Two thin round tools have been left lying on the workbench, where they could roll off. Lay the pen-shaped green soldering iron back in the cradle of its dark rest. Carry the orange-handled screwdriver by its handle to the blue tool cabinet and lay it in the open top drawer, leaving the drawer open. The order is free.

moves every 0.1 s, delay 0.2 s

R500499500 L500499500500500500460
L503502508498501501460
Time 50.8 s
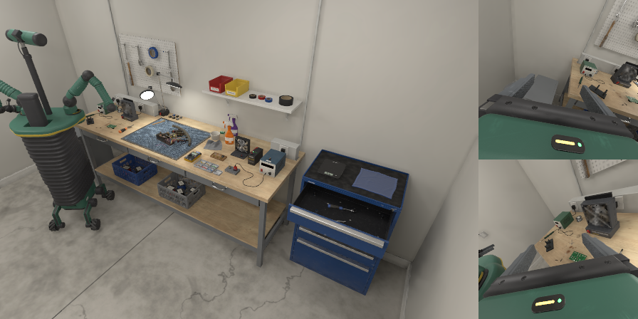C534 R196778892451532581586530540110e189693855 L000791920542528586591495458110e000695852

L507505522496503504460
L513508534494504505460
L520510542492505506474
L526510544492505507500
L530508542493504506500
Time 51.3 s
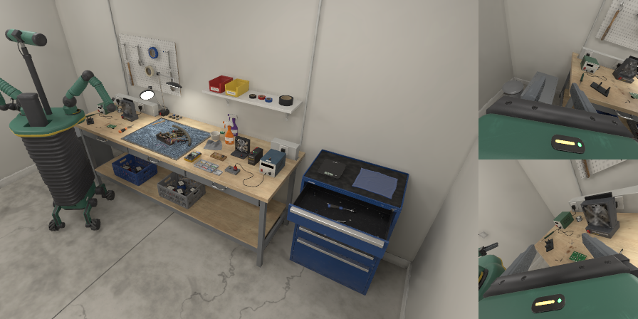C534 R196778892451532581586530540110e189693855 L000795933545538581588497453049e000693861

L534507538493504506500
L537507534493504506500
L541507530494504505500
L544507527494503505500
L546508522494503506500
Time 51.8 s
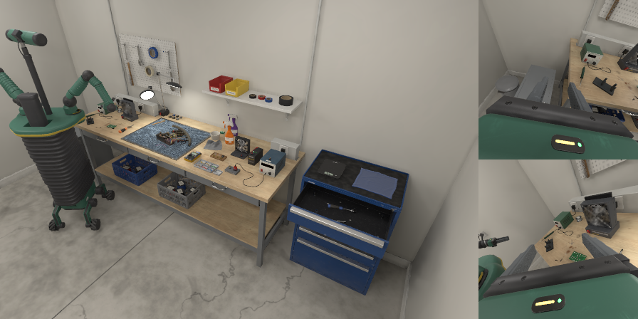C534 R196778892451532581586530540110e189693855 L019800953547552572584500446049e000691877

L549508517494504506500
L551507510493505505500
L551507505493505506500
L550508505493504506500
L548509509492505506500
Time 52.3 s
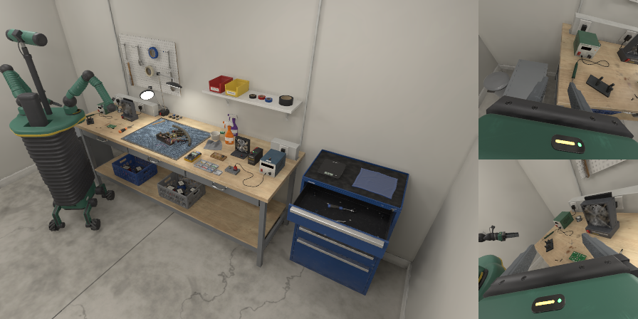C534 R196778893451532581586530540110e189693855 L042804961546563562580501440049e000690888

L544509517492505507500
L541509524492505507500
R498498499 L540509527492505506500
L539510527493505506500
L536516526493505506500
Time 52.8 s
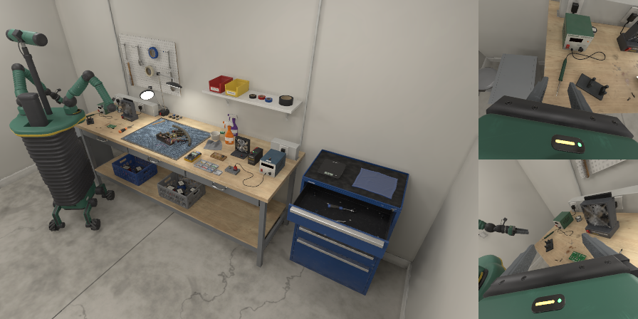C534 R196778892451532581586530540110e188692855 L070810972542578546573501432049e015693903

L533525524494504505500
L525532520497503504500
L517535514499501502500
L509531508
L504523504
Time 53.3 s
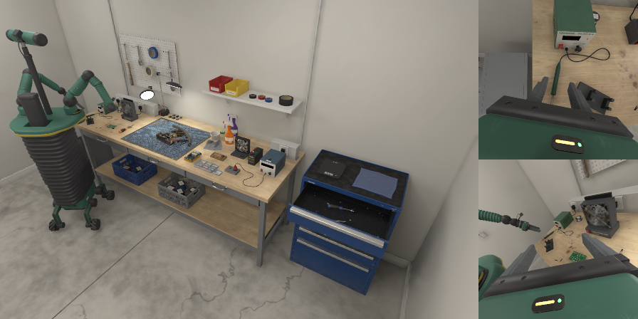C534 R196778893451532581586530540110e188692855 L085823983539585536568500427049e021707916

L500513502
L499505500
L498500499
hold
hold
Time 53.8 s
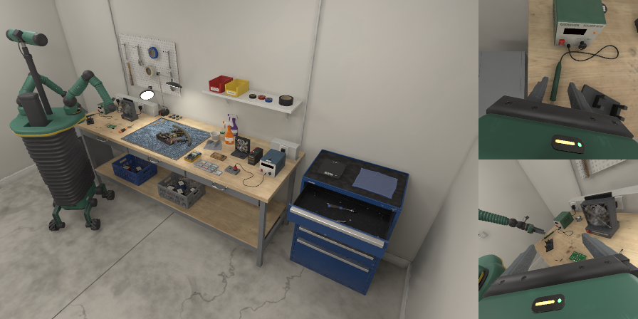C534 R196778892451532581586530540110e188692855 L087832985538585536568500427049e028715921

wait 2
L498497499
hold
L498497498
L499498498
hold
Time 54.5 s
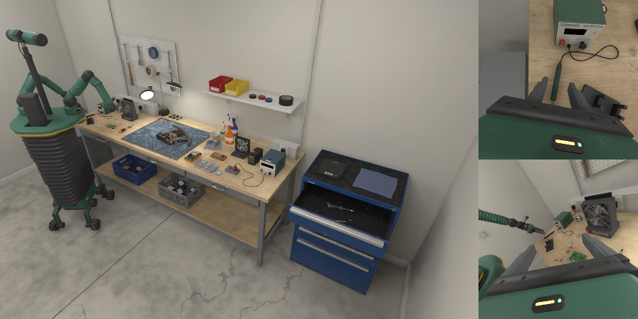C534 R196778892451532581586530540110e188692855 L087832985538585536568500427049e027714921

hold
L501512502
L503525504500499499500
L504528505
L503524505501499500500
L503518504501499500500
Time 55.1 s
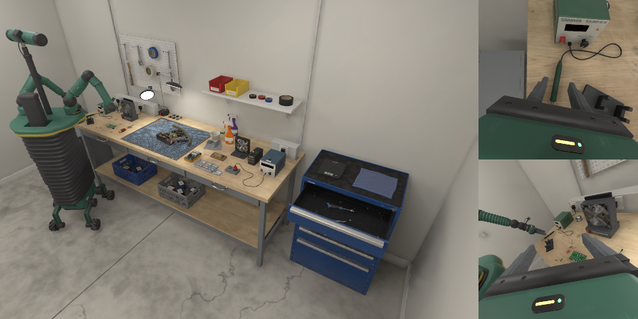C534 R196778892451532581586530540110e188692855 L088839986539585536569499428049e030721924

L503513502
L502507501
hold
hold
L498498500500500500460
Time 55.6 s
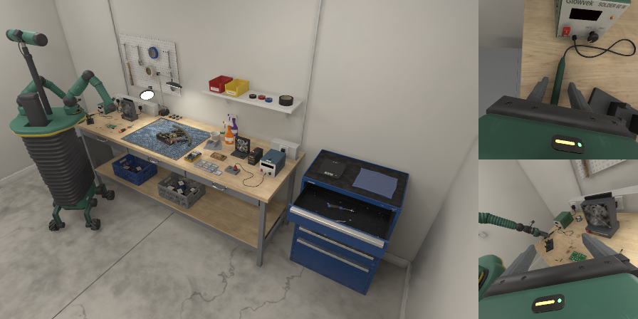C534 R196778892451532581586530540110e188692855 L090847988538585537570500428049e034727926

L498498500500500500460
L499498499500500500460
L500498499500500500467
hold
hold
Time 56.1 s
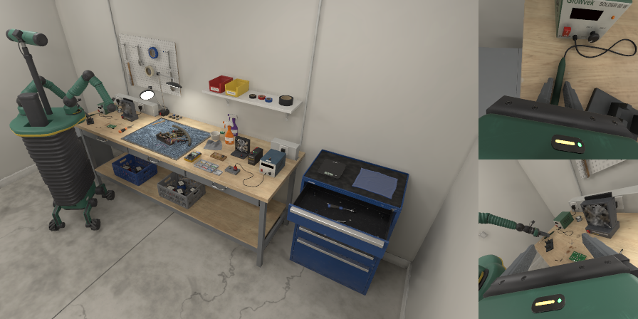C534 R196778892451532581586530540110e188692855 L090847988538585537570500428017e034727926

hold
hold
L500489498500505500500
L500478497500511500500e463503498
L500470496500516500500
L502467494500518499500
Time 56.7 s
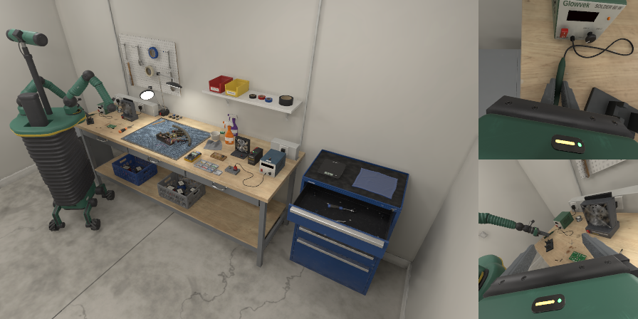C534 R196778893451531581586530540110e188692855 L090843988540585534564500423016e027727925

L504468493500519499500
L507473490500519499500
L509481488500519499500
L509487488500519499500
L509490487500519499500
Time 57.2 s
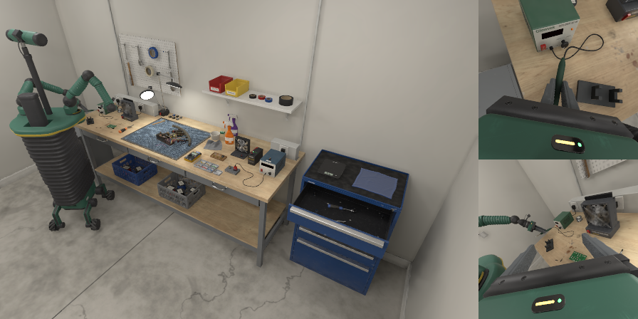C534 R196778892451532581586530540110e188692855 L093830984549585520538500408016e012732923

L509492487500519500500
L510494485500519500500
L512495484500519500500
L512496484500519500500
L512497483500518500500
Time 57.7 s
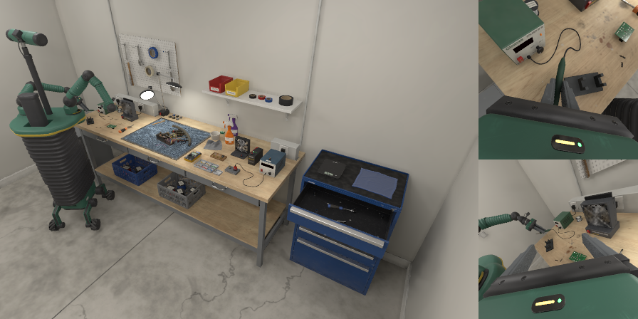C534 R196778892451532581586530540110e188692855 L099826977553585500500500400016e010742924

L512497483500518500500
L511497483500518500500
L511497482500519500500
L510497482500519500500
L508497482500519500500
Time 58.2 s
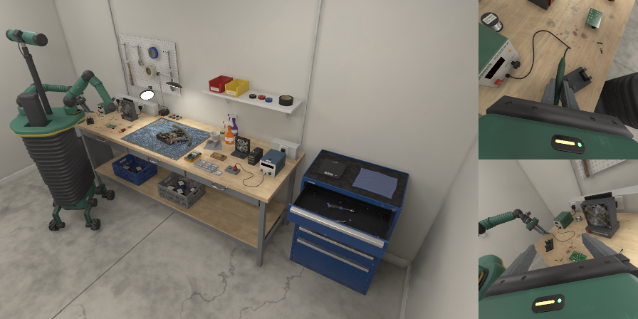C534 R196778892451532581586530540110e188692855 L106825968550585482466500406016e018747927

L506498482500518499500
L504498483500518500500
L503498483500519500500
L502497483500519500500
L501498483500518500500
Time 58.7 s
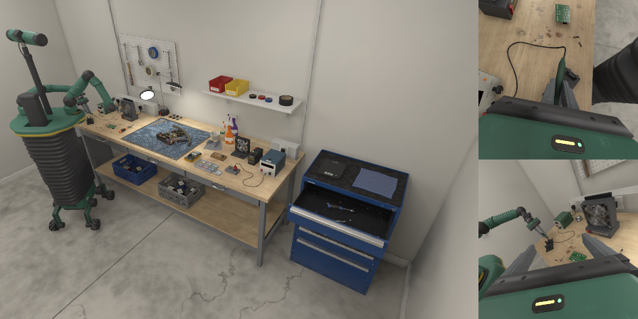C534 R196778892451532581586530540110e188692855 L109825960541585466436500423016e027749928

L501499483501518500500
L500500484501518500500
L499502486500517500500
L499506489500514500500
L500512492500508500500
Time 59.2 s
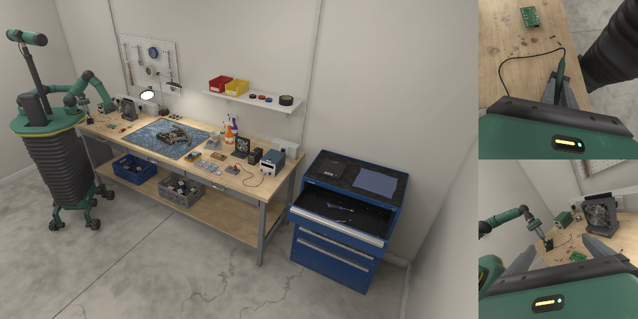C534 R196778892451532581586530540110e188692855 L110825952528585455415501448016e035751929

L500515494
L499510496
hold
hold
hold
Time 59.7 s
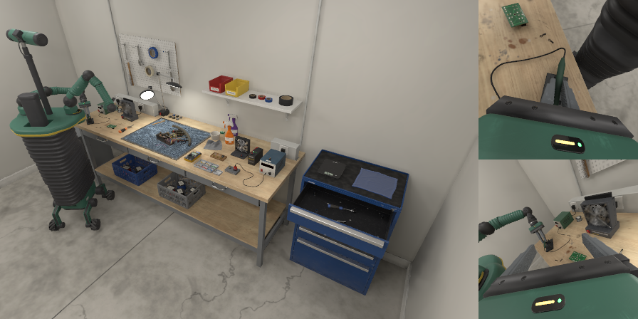C534 R196778893451532581586530540110e188692855 L110831949525585453411501454016e038754928

L500503499500500501500
L500508499
L499511499
L499510500
L499509499
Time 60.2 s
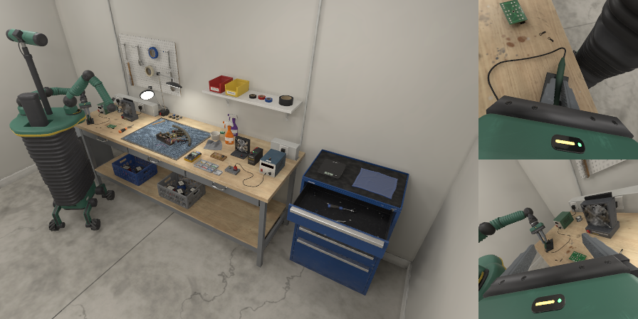C534 R196778892451532581586530540110e188692855 L110834949524585453411500454016e040756928

L499508499
L498504499
hold
hold
L499499499500500500528
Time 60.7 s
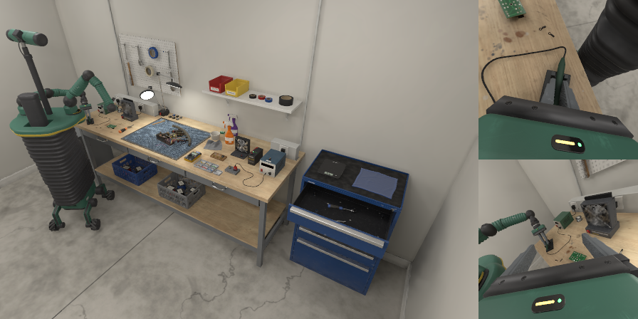C534 R196778892451532581586530540110e188692855 L110838950524585453411500454016e040758928

hold
hold
L499498498
hold
hold
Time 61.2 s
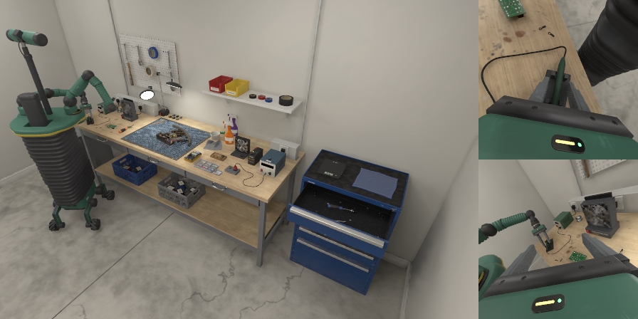C534 R196778892451532581586530540110e188692855 L110838949524585453411500454044e041758928

L499496499
L499481499500499500500
L498466499500497499500e488480503
L495463499500492498500e477475503
L491468499499488497500
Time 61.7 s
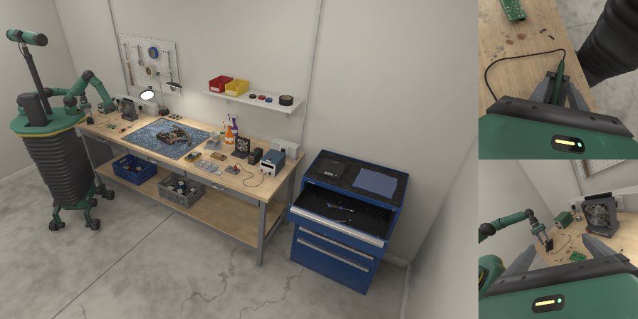C534 R196778893451532581586530540110e188692855 L110833949525585453412500453044e040757928

L490475499499485497500
L490481500499482497500
L489484501499481496500
L488486501499482496500
L489487500499483496500
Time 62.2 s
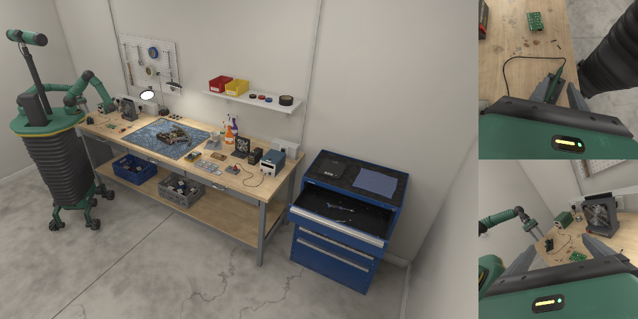C534 R196778892451532581586530541110e188692855 L106820950542583463429504429044e018745927

L490488500499485497500
L492490500499489498500
L494493500499492498500
hold
hold
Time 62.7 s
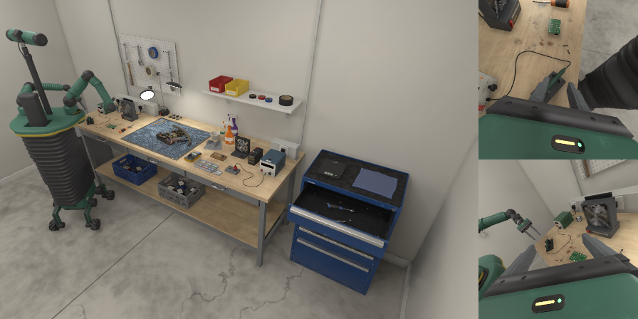C534 R196778892451532581586530540110e188692855 L101815950553580473448505415044e006741923

L499498499500500500500
hold
hold
R503505499497504498466 L492497499500495499500
R508512500494508497500 L484495500500489498500
R511517500492511496500 L477493502500485497500
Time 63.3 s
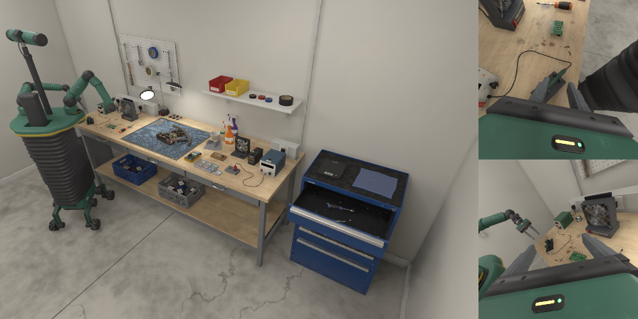C534 R196778893451532581587530540109e188692855 L101814951554580474451505413044e002741921

R513519500491513495500 L474492502500483497500
R515521501490514494500 L473492502499482496500
R516522501489514494500 L473492502499482496500
R516522500489514495500 L473492502499482496500
R516521499489515495500 L473492502499482497500
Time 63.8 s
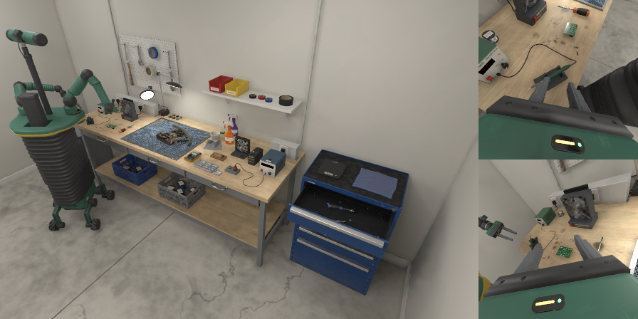C534 R203788893470546584594528518076e186690856 L090812952563577489475507403044e000737912

R516521499489515494500 L473492502499481497500e479483473
R516521499490514494500 L472492502499481497500e482482473
R515520499490514494500 L472492502499482496500e485481473
R514520499489514495500 L472493503500482496500e487482473
R515520498489514495500 L472493503500482497500e489481473
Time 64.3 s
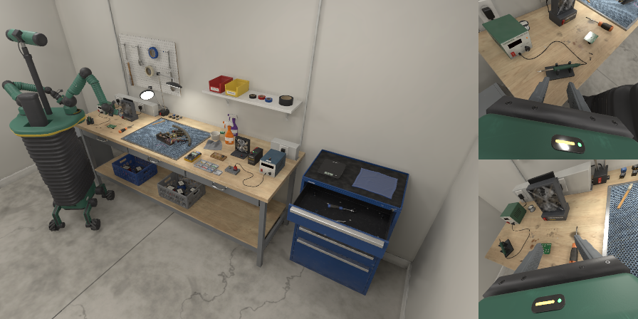C534 R212800894497563577597519488076e183688858 L076808954567573511510506401044e000729898

R517520498489514494500 L472492502499482497500
R521520499490514494500 L472492502499482497500
R522522500490513495500 L472493502500482497500
R511531503493509497500 L475493502500484497500
R496540507497504498500 L478494501499486497500
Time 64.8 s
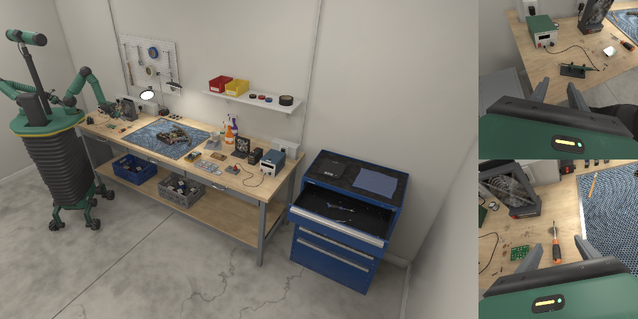C534 R222813894524577560591504459076e182688865 L059804956563569535546503411044e000716881

R483537506 L484495501499489498500
R476528505500501499500 L489496500500492499500
R476517502 L494498499
R481509500
R489503499 L498499499
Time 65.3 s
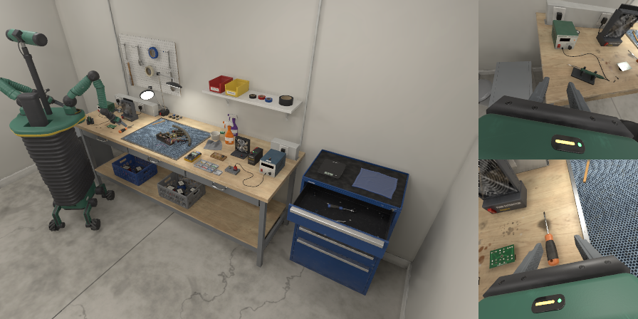C534 R217831897529579554588500453076e193701873 L051802957557567547564500423044e000709876

R495500499
hold
L500498499
hold
hold
hold
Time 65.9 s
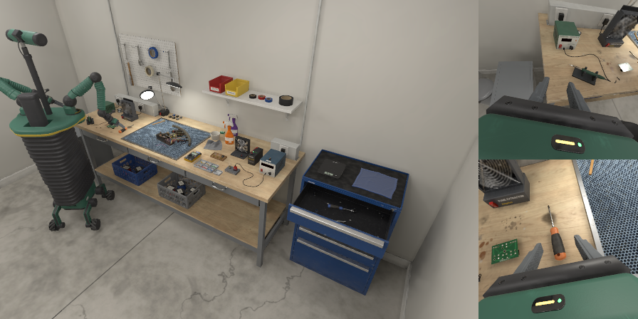C534 R213833897529579554588500453076e193702874 L050802957557567548564500423044e000709876

R499497499
hold
hold
hold
R508504503500499500500
R514510507500497500500
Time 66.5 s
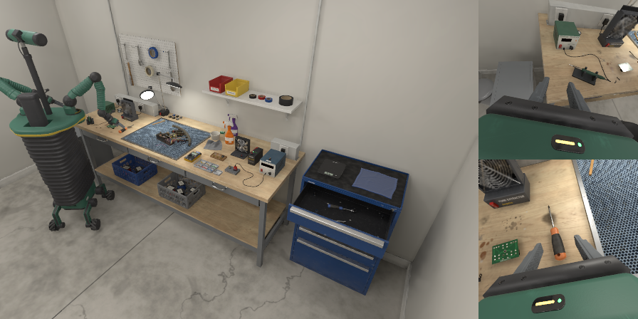C534 R213832897529579554588500453076e193702874 L050802957557567547564500423044e000709876

R504516508500496500500
R490519507500497501500
R489518507500498500500
R496515506
R501514505500499500500
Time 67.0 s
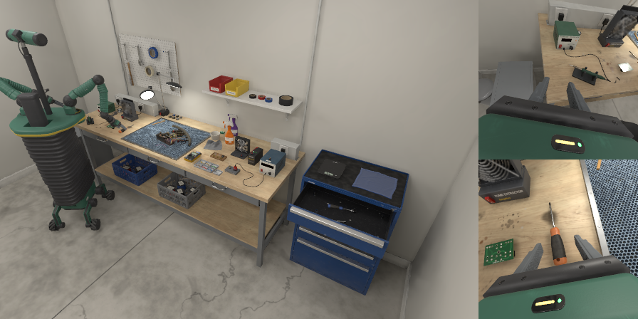C534 R214840901526579556591501457076e197708877 L050802957557567547564500423044e000709876

R502512504
R501506502
hold
hold
R499498499500500500460
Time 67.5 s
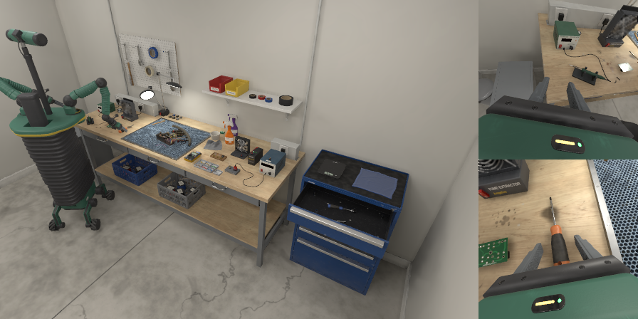C534 R214847903525579556591500458076e200716880 L050802957557567547564500423044e000709876

R499498499500500500460
R500498500500500500460
R500499500500500500460
R500499499500500500460
R499499499500500500467
hold
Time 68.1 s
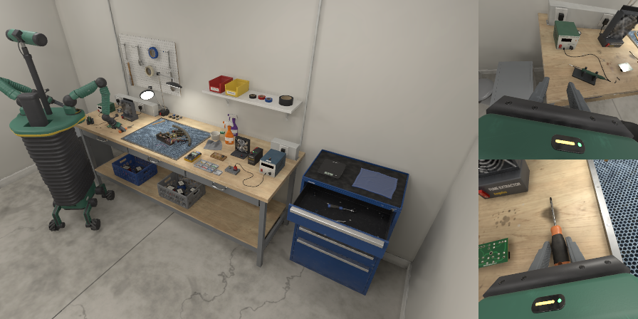C534 R214846903525579556591500458034e199716880 L050802957557567547564500423044e000709876

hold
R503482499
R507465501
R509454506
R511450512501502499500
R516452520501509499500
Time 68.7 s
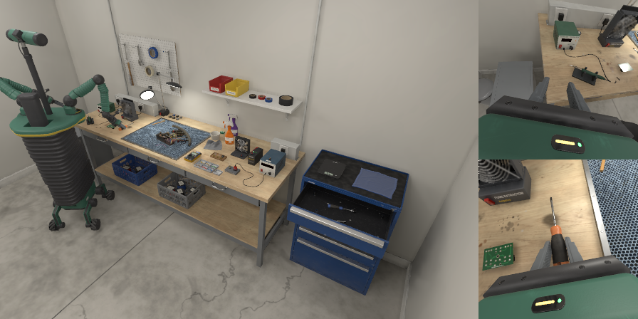C534 R216837904525579555591500458033e196709879 L050802957557567547564500423044e000709876

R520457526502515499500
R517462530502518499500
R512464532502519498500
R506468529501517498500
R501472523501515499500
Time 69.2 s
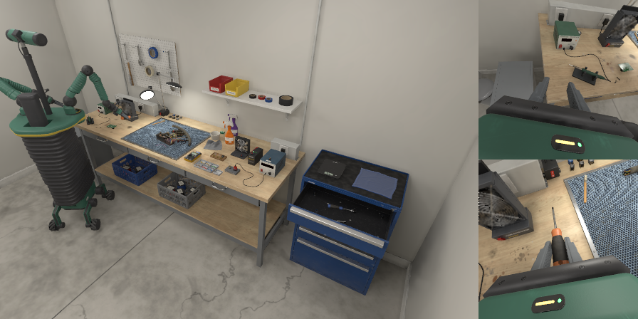C534 R225813919540578549577500437022e174686880 L050802957557567547564500423044e000709876

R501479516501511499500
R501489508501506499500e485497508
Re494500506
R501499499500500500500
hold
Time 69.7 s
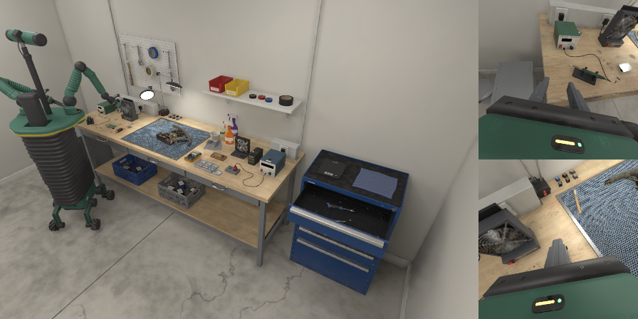C534 R226805926549576542566500424000e162682884 L050802957557567547564500423044e000709876

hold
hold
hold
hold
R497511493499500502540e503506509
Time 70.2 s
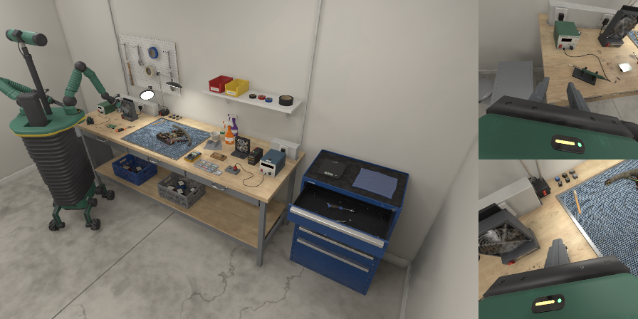C534 R226805926548577542566500425000e162682884 L050802957557567547564500423044e000709876

R493524487497500503540e506512519
R492531483496499504540e510517522
R491534482496499504540
R488534480496500505540
R485530477496500504527
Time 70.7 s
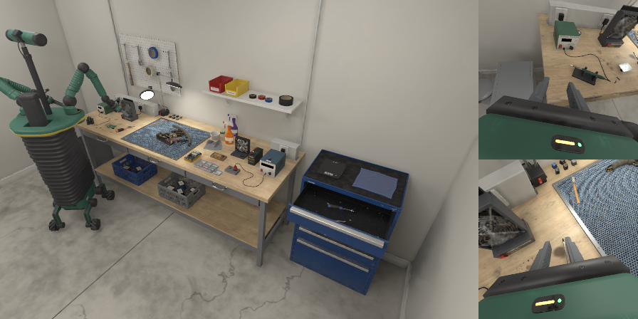C534 R223815921544580539566500425042e165686890 L050802957557567547564500423044e000709876

R480526476497499504500
R477523475497499503500
R476520476497500503500
R477518478498500503500
R482514483
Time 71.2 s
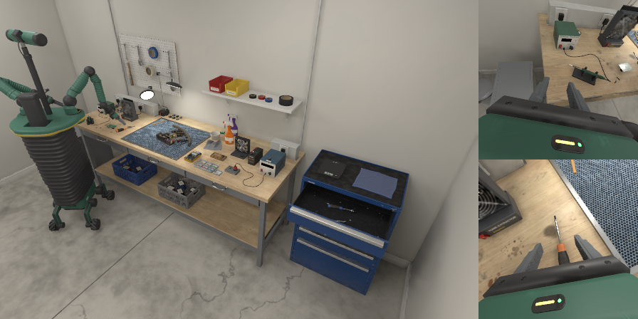C534 R212832908538586534567500426077e173698898 L050802957557567547564500423044e000709876

R487509488499500501500
R493504493
hold
hold
hold
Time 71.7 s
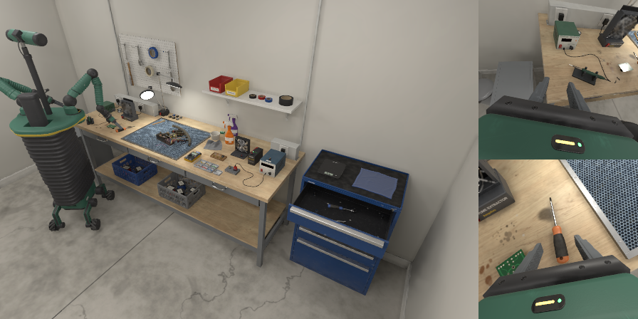C534 R207837903536587533567500426077e175702901 L050802957557567547564500423044e000709876

R511500506
R522503511
R522507511
R515510507
R504512501e508512503
R496513497500500500500e507514505
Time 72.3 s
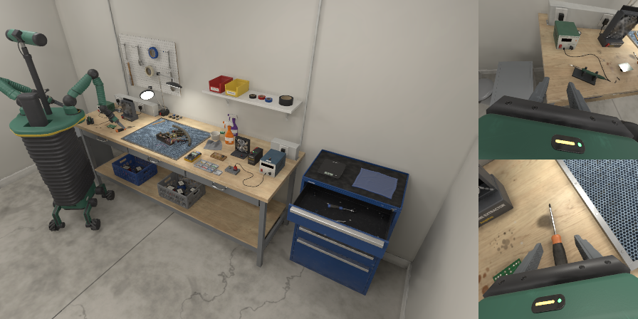C534 R214839907536587533567500426077e178705901 L050802957557567547564500423044e000709876

R490512495
R488509494
R487505493
R488502493
R492500495
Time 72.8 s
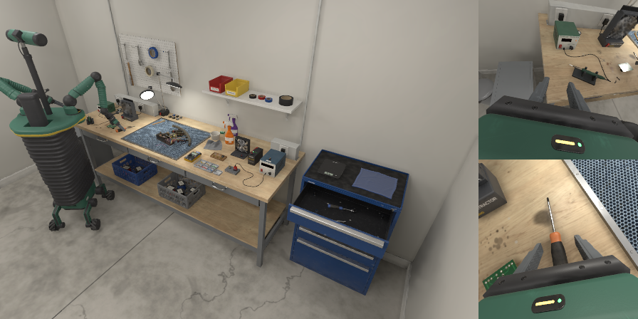C534 R211846906536588533567500426077e180711904 L050802957557567547564500423044e000709876

hold
hold
R500499499500500500460
R500499499500500500460
R500499499500500500460
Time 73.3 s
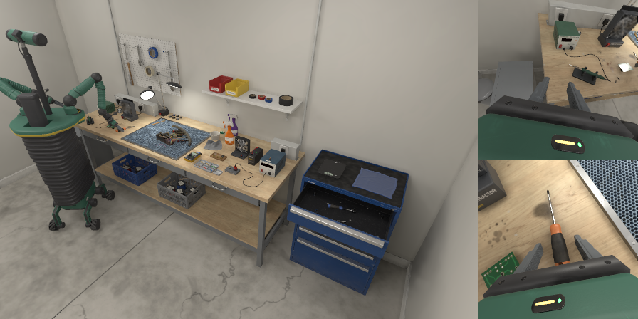C534 R208847905536587533567500426077e180713905 L050802957557567547564500423044e000709876

R500498499500500500460
R500498499500500500460
R500499499500500500466
hold
hold
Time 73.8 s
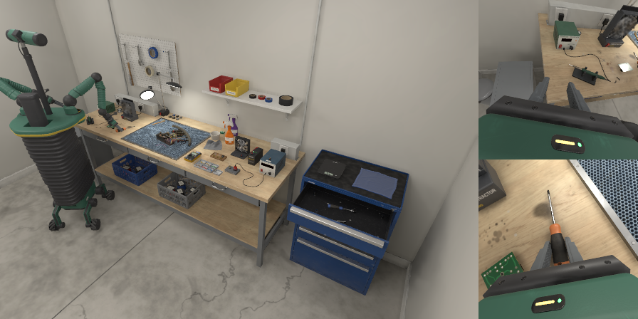C534 R208847905536588532567500426033e180712905 L050802957557567547564500423044e000709876

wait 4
R511492505
R521483511
R523469513
R519457513
R515452514501500499500
R513452518502501498500
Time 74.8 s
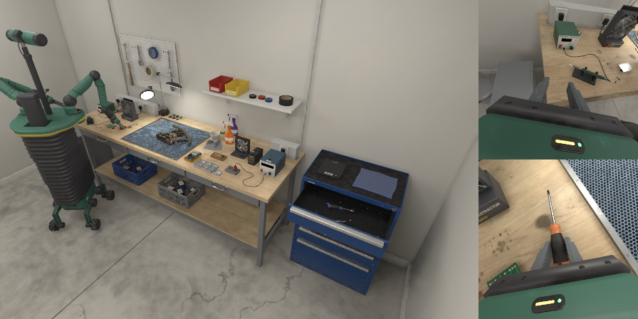C534 R216838909536588532567500426033e176700898 L050802957557567547564500423044e000709876

R513454524503503496500
R514458528504504495500e474479492
R512463527504503496500e474486499
R510468524504503496500e476490503
R508475519503503496500e481494504
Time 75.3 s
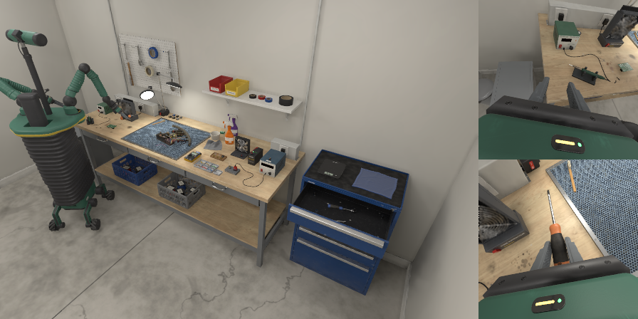C534 R223815921542584534564500423033e162685890 L050802957557567547564500423044e000709876

R505482513502502497500e488497502
R503490506e494499501
R501496501501500500500e498500501
Re500501501
hold
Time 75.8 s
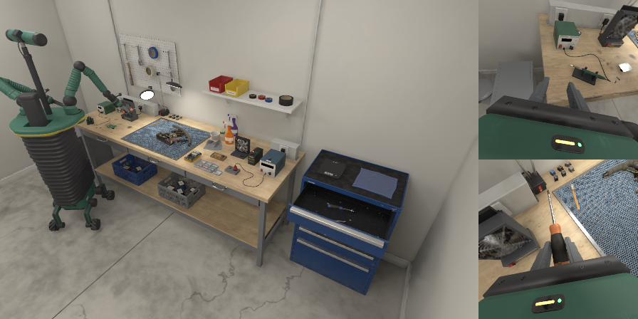C534 R226805929546581536561500421033e157683890 L050802957557567547564500423044e000709876

hold
B499499500
B497497499
B495493498
B492488496
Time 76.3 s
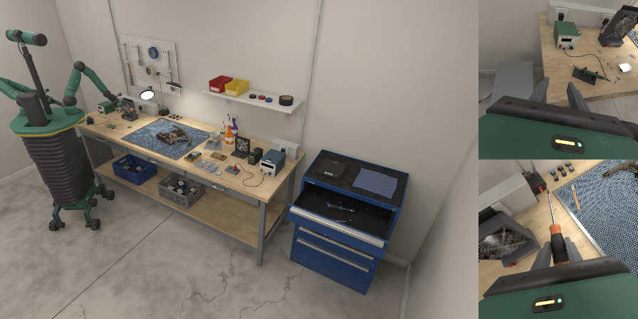C534 R227805928546581536561500421033e158683890 L050802957557567547564500423044e000709875

B488484495
B485481494
B483477493
B481474492
B478471491
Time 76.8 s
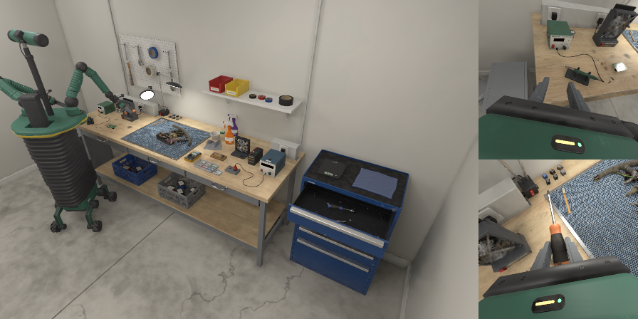C534 R236805920547581535560500420033e165683884 L061802951558567546562500422044e000709872

B475468490
B473464489
B471461488
B469458487
B466456487
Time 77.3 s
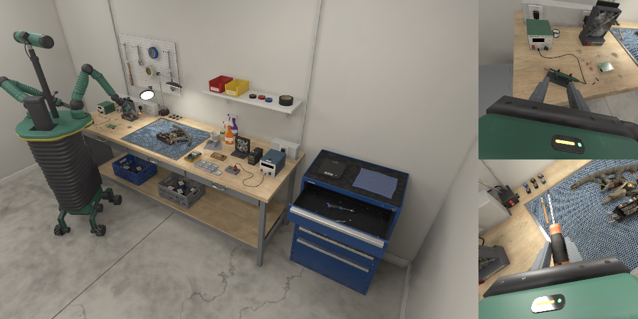C534 R260805898548581533556500417033e189683864 L086802937560567544559500419044e003709861

B464454486
B463452485
B462449484
B460448484
B459446483
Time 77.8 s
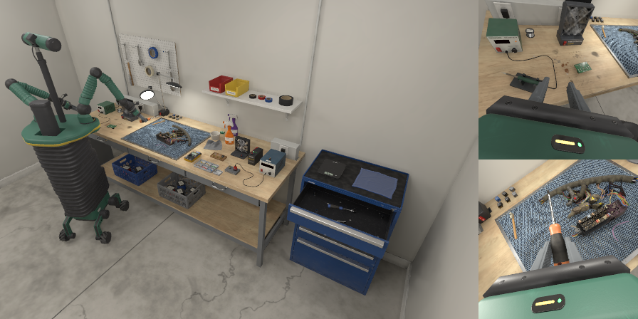C534 R291805868550581530551500414033e218683838 L119802917563567540554500416044e032709846

B458445483
B457444483
B456444482
B456443482
B456442482
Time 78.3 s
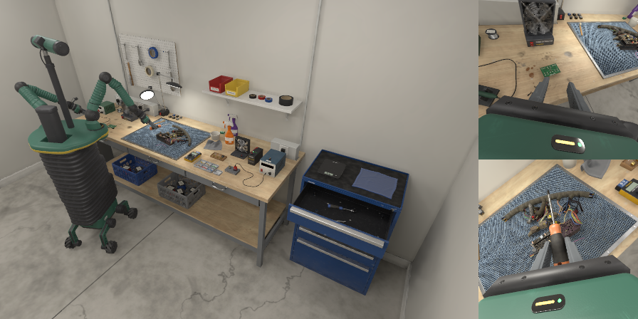C534 R321805835552581527546500411033e242683813 L152802894565567536549500413044e057709830

B456442482
B456443482
B457444483
B457444483
B458445483
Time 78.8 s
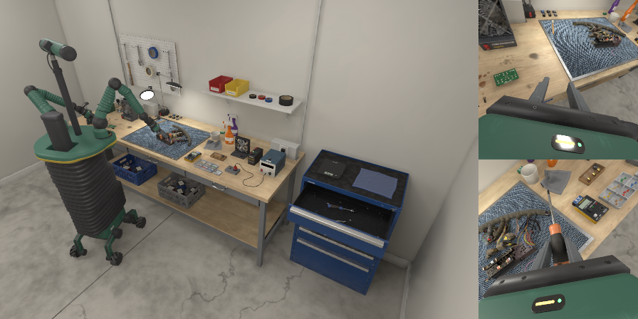C534 R353806793553581524540500408033e273683777 L189802864567567532543500409044e090709808

B459446483
B460448484
B462450485
B463452485
B465454485
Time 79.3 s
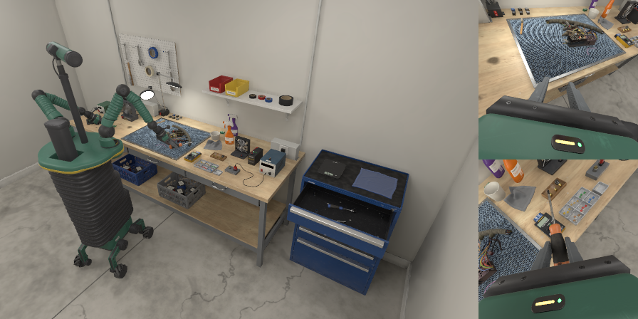C534 R383806749555581520533501406033e304683735 L224802832569567527536500407044e124709780

B467456486
B469459487
B470462488
B473464489
B476467490
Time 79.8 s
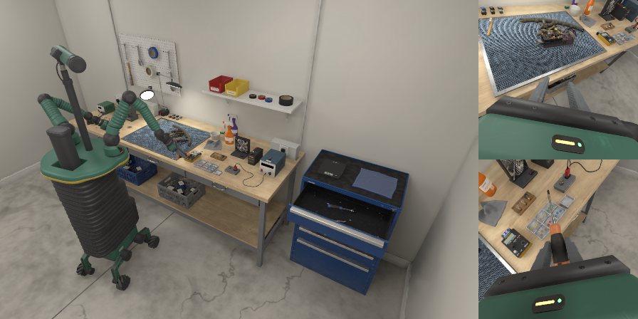C534 R401806718556581517529501404033e320683711 L246802809570567524531500405044e141709763

B478471491
B480475492
B483478494
B487481495
B489485495
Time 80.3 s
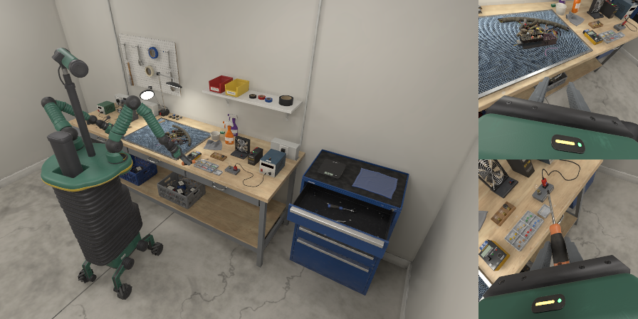C534 R413806695556581515525501403033e332683689 L262802790571567521528501404044e156710748

B492489496
B495493498
hold
B499498500
B500495499
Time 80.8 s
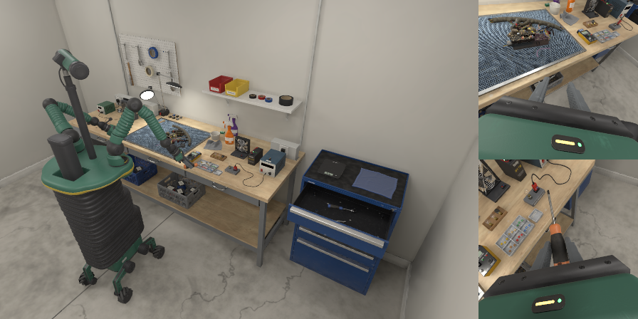C534 R418806686556581514524501403033e338683679 L268802783571567520527501404044e163710741

B500491499
B501486499
B501481499
B501477498
B501474498
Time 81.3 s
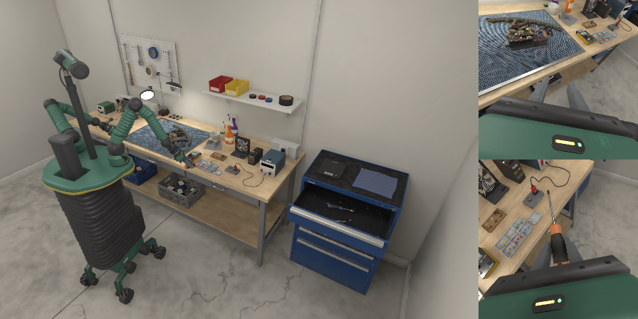C534 R422805684557581514524500403033e344683677 L273802782572567520526500404044e169709740

B502470498
B502466497
B502462497
B502458496
B502454496
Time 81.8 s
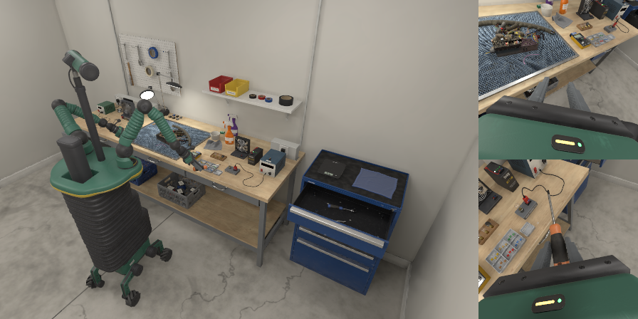C534 R440805676557581513523500403033e361683670 L291802775572567519525500403044e187709735

B503451496
B503448496
B503445496
B503443495
B503440495
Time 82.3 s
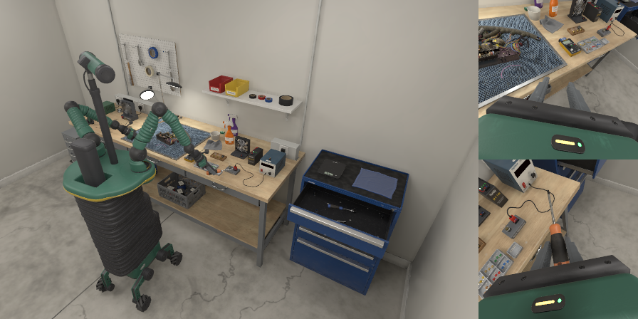C534 R467805663557581512521500402033e388683659 L320802765572567518524500403044e215709726

B503437495
B503435495
B503434494
B503432494
B503430494
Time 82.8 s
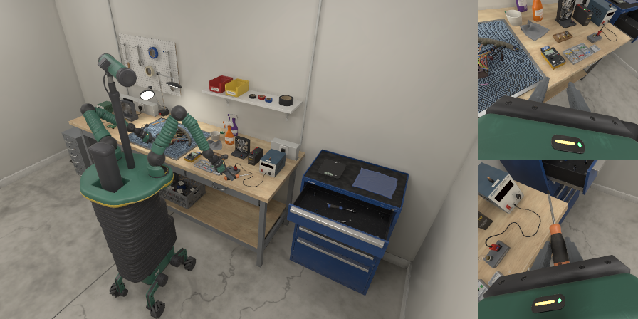C534 R497805648557581511519500402033e414683647 L352802753573567517522500402044e242709717

B503429494
B504428494
B504427494
B503427494
B503428494
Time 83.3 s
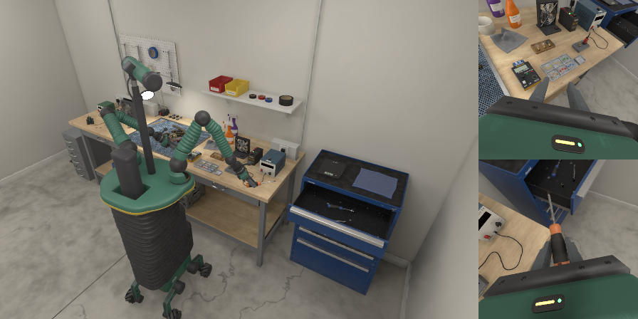C534 R538805627558581510517500401033e459683626 L396802735573567515519500402044e289709701

B504428494
B504428494
B503428494
B503429494
B504431495
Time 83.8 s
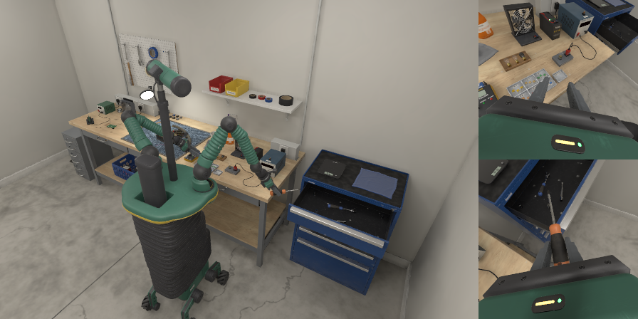C534 R572805608558581509515500401033e489683611 L432802719573567513517500402044e320709689

B504432495
B503434494
B503436494
B503438495
B503440496
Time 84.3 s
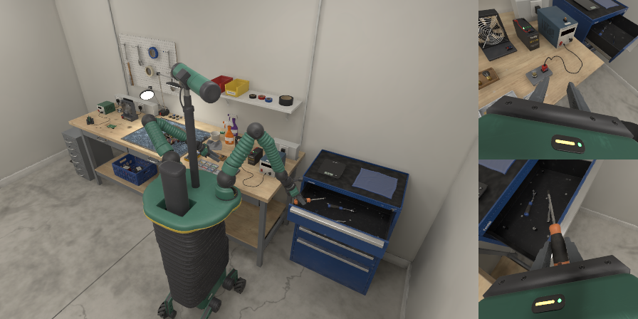C534 R611806586558581507512500401033e531683589 L474802700573567511515500401044e364709671

B503443495
B503446495
B502449496
B502452496
B502456496
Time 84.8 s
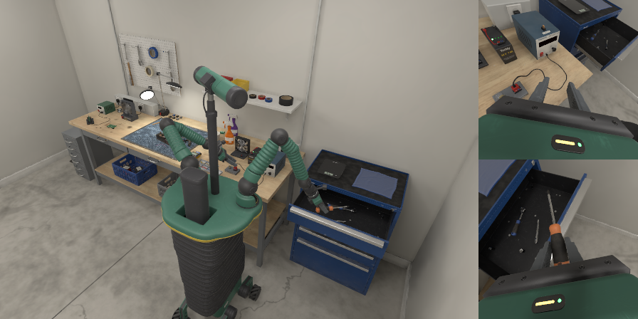C534 R637806570558581506510500401033e554683576 L502802687573567510513500401044e389709661

B502460497
B502463497
B502467497
B502471498
B501475498
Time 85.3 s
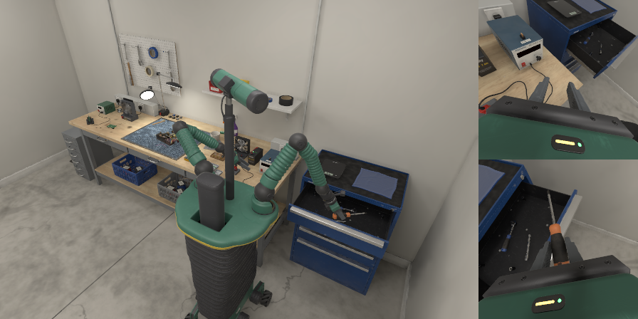C534 R659806556558581506509500400033e579683561 L525802675574567509512500401044e415710649

B501479498
B501483499
B501487499
B500492499
B500496500
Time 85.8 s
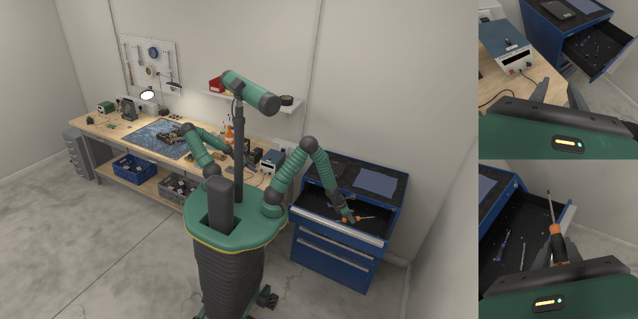C534 R669806550558581505508500400033e589683556 L536802669574567509511500401044e425710644

hold
hold
hold
hold
hold
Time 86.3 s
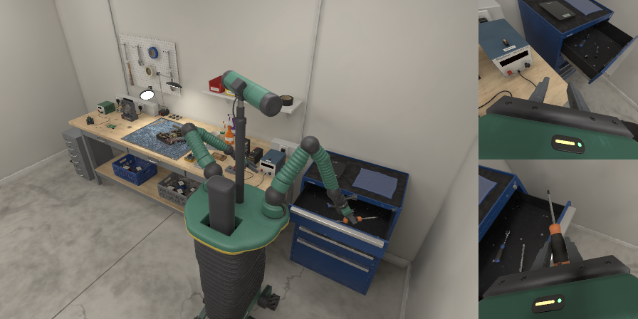C534 R669805549558581505508500400033e590683555 L536802669574567509511500401044e426710644

R506506511500503501500e505508517
R512514524500506502500e509517533
R517520535500507502500e510525542
R519523540500508502500e510530542
R520524541500509502500e510531536
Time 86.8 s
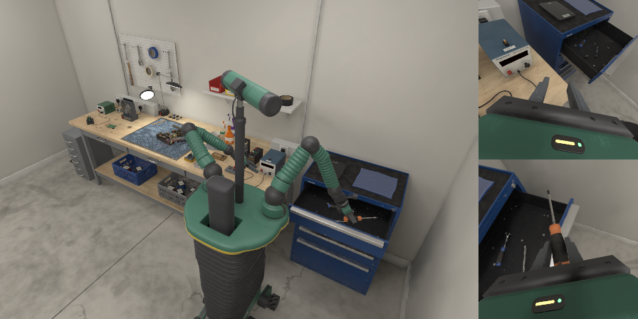C534 R674811558556583501501501400033e593689566 L536802669574567509511500401044e427709644

R519523540501509502500e513530526
R519523541501509503500e517530516
R519524541501509503500e521531508
R521526538500509502500
R521530534501509502500
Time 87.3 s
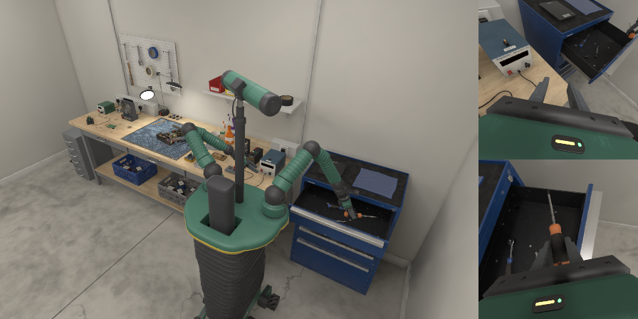C534 R684825580550586492484500401033e602706577 L536802669574567509511500401044e426709644

R519537526501507502500e525546502
R518543517
R516546507501501499500
R513546501501500499500
R510540497
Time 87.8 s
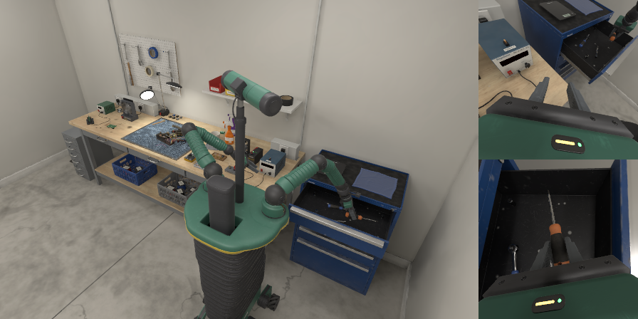C534 R695847593546588487474499404033e613730579 L536802669574567509511500401044e426709644

R508532496
R506523497
R504517498
R502513498
R502511498
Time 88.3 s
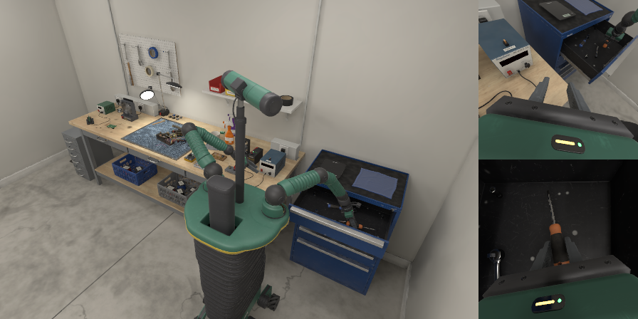C534 R699864592547588487474500404033e617748577 L536802669574567509511500401044e426709644

R501505499
hold
hold
R499499499500500500521
hold
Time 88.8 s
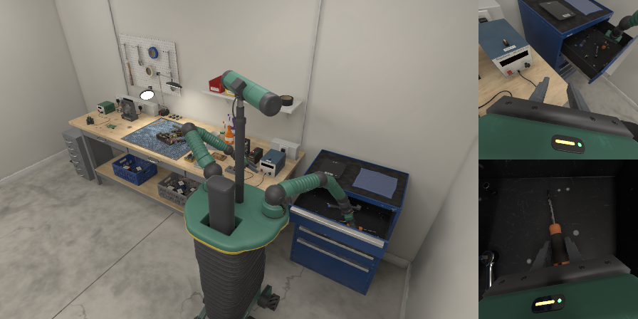C534 R700867592547587488474500403033e617752576 L536802669574567509511500401044e426709644

hold
hold
hold
hold
R497491500
R493478502
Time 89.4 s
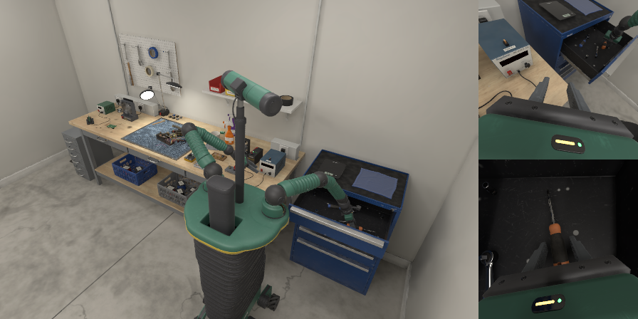C534 R700867592547587487474500403054e617752576 L536802669574567509511500401044e426709644

R488464503
R484454504
R482450504
R482449504
R482449504e483455501
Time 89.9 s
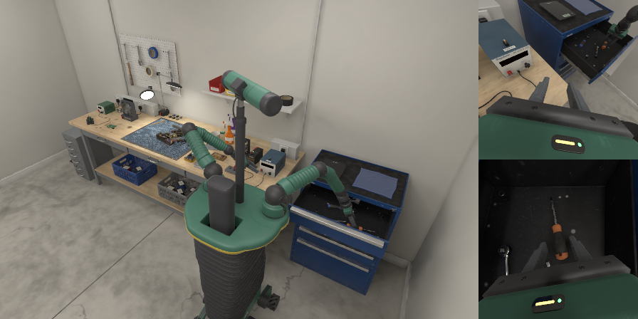C534 R694849593547587488474501403054e613732580 L536802669574567509511500401044e426709644

R482450504e482457498
R483453503e483462495
R485457502
R488465502
R491474502
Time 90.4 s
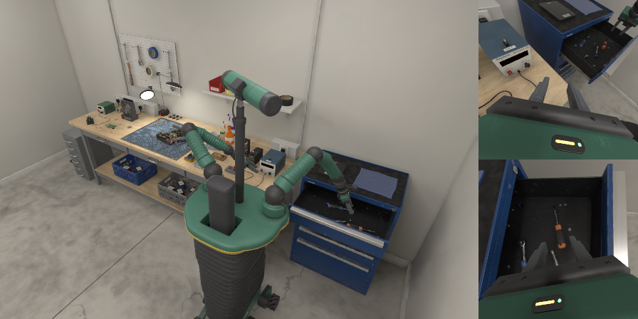C534 R685825595547587488474501403054e604709578 L536802669574567509511500401044e426709644

R495484501
R497493500
R499498499
hold
hold
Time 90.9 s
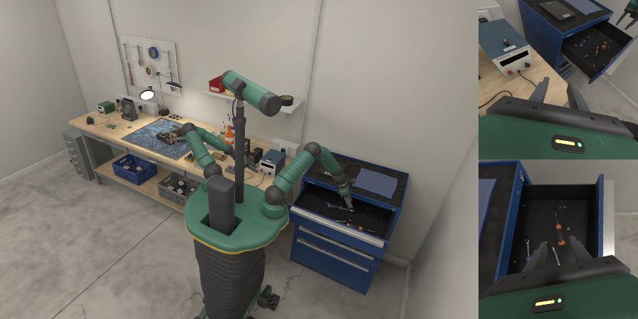C534 R683817596547587488474500403054e601704577 L536802669574567509511500401044e426709644

hold
hold
hold
hold
hold
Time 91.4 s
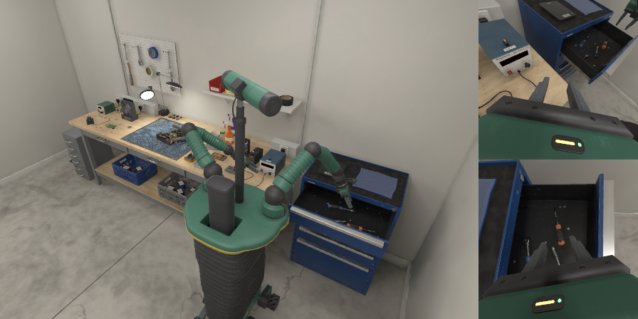C534 R683817596547587487474500403054e601704576 L536802669574567509511500401044e426709644

hold
hold
hold
hold
hold
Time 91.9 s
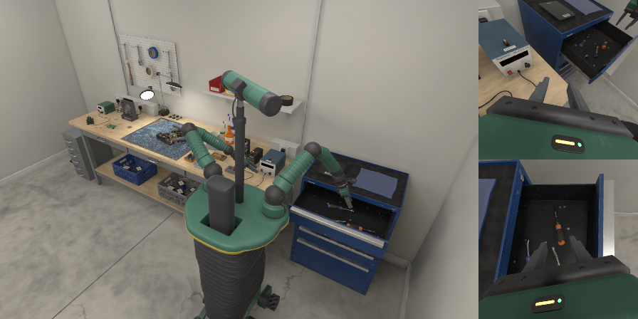C534 R683817596547587487474500403054e601704576 L536802669574567509511500401044e426709644

done
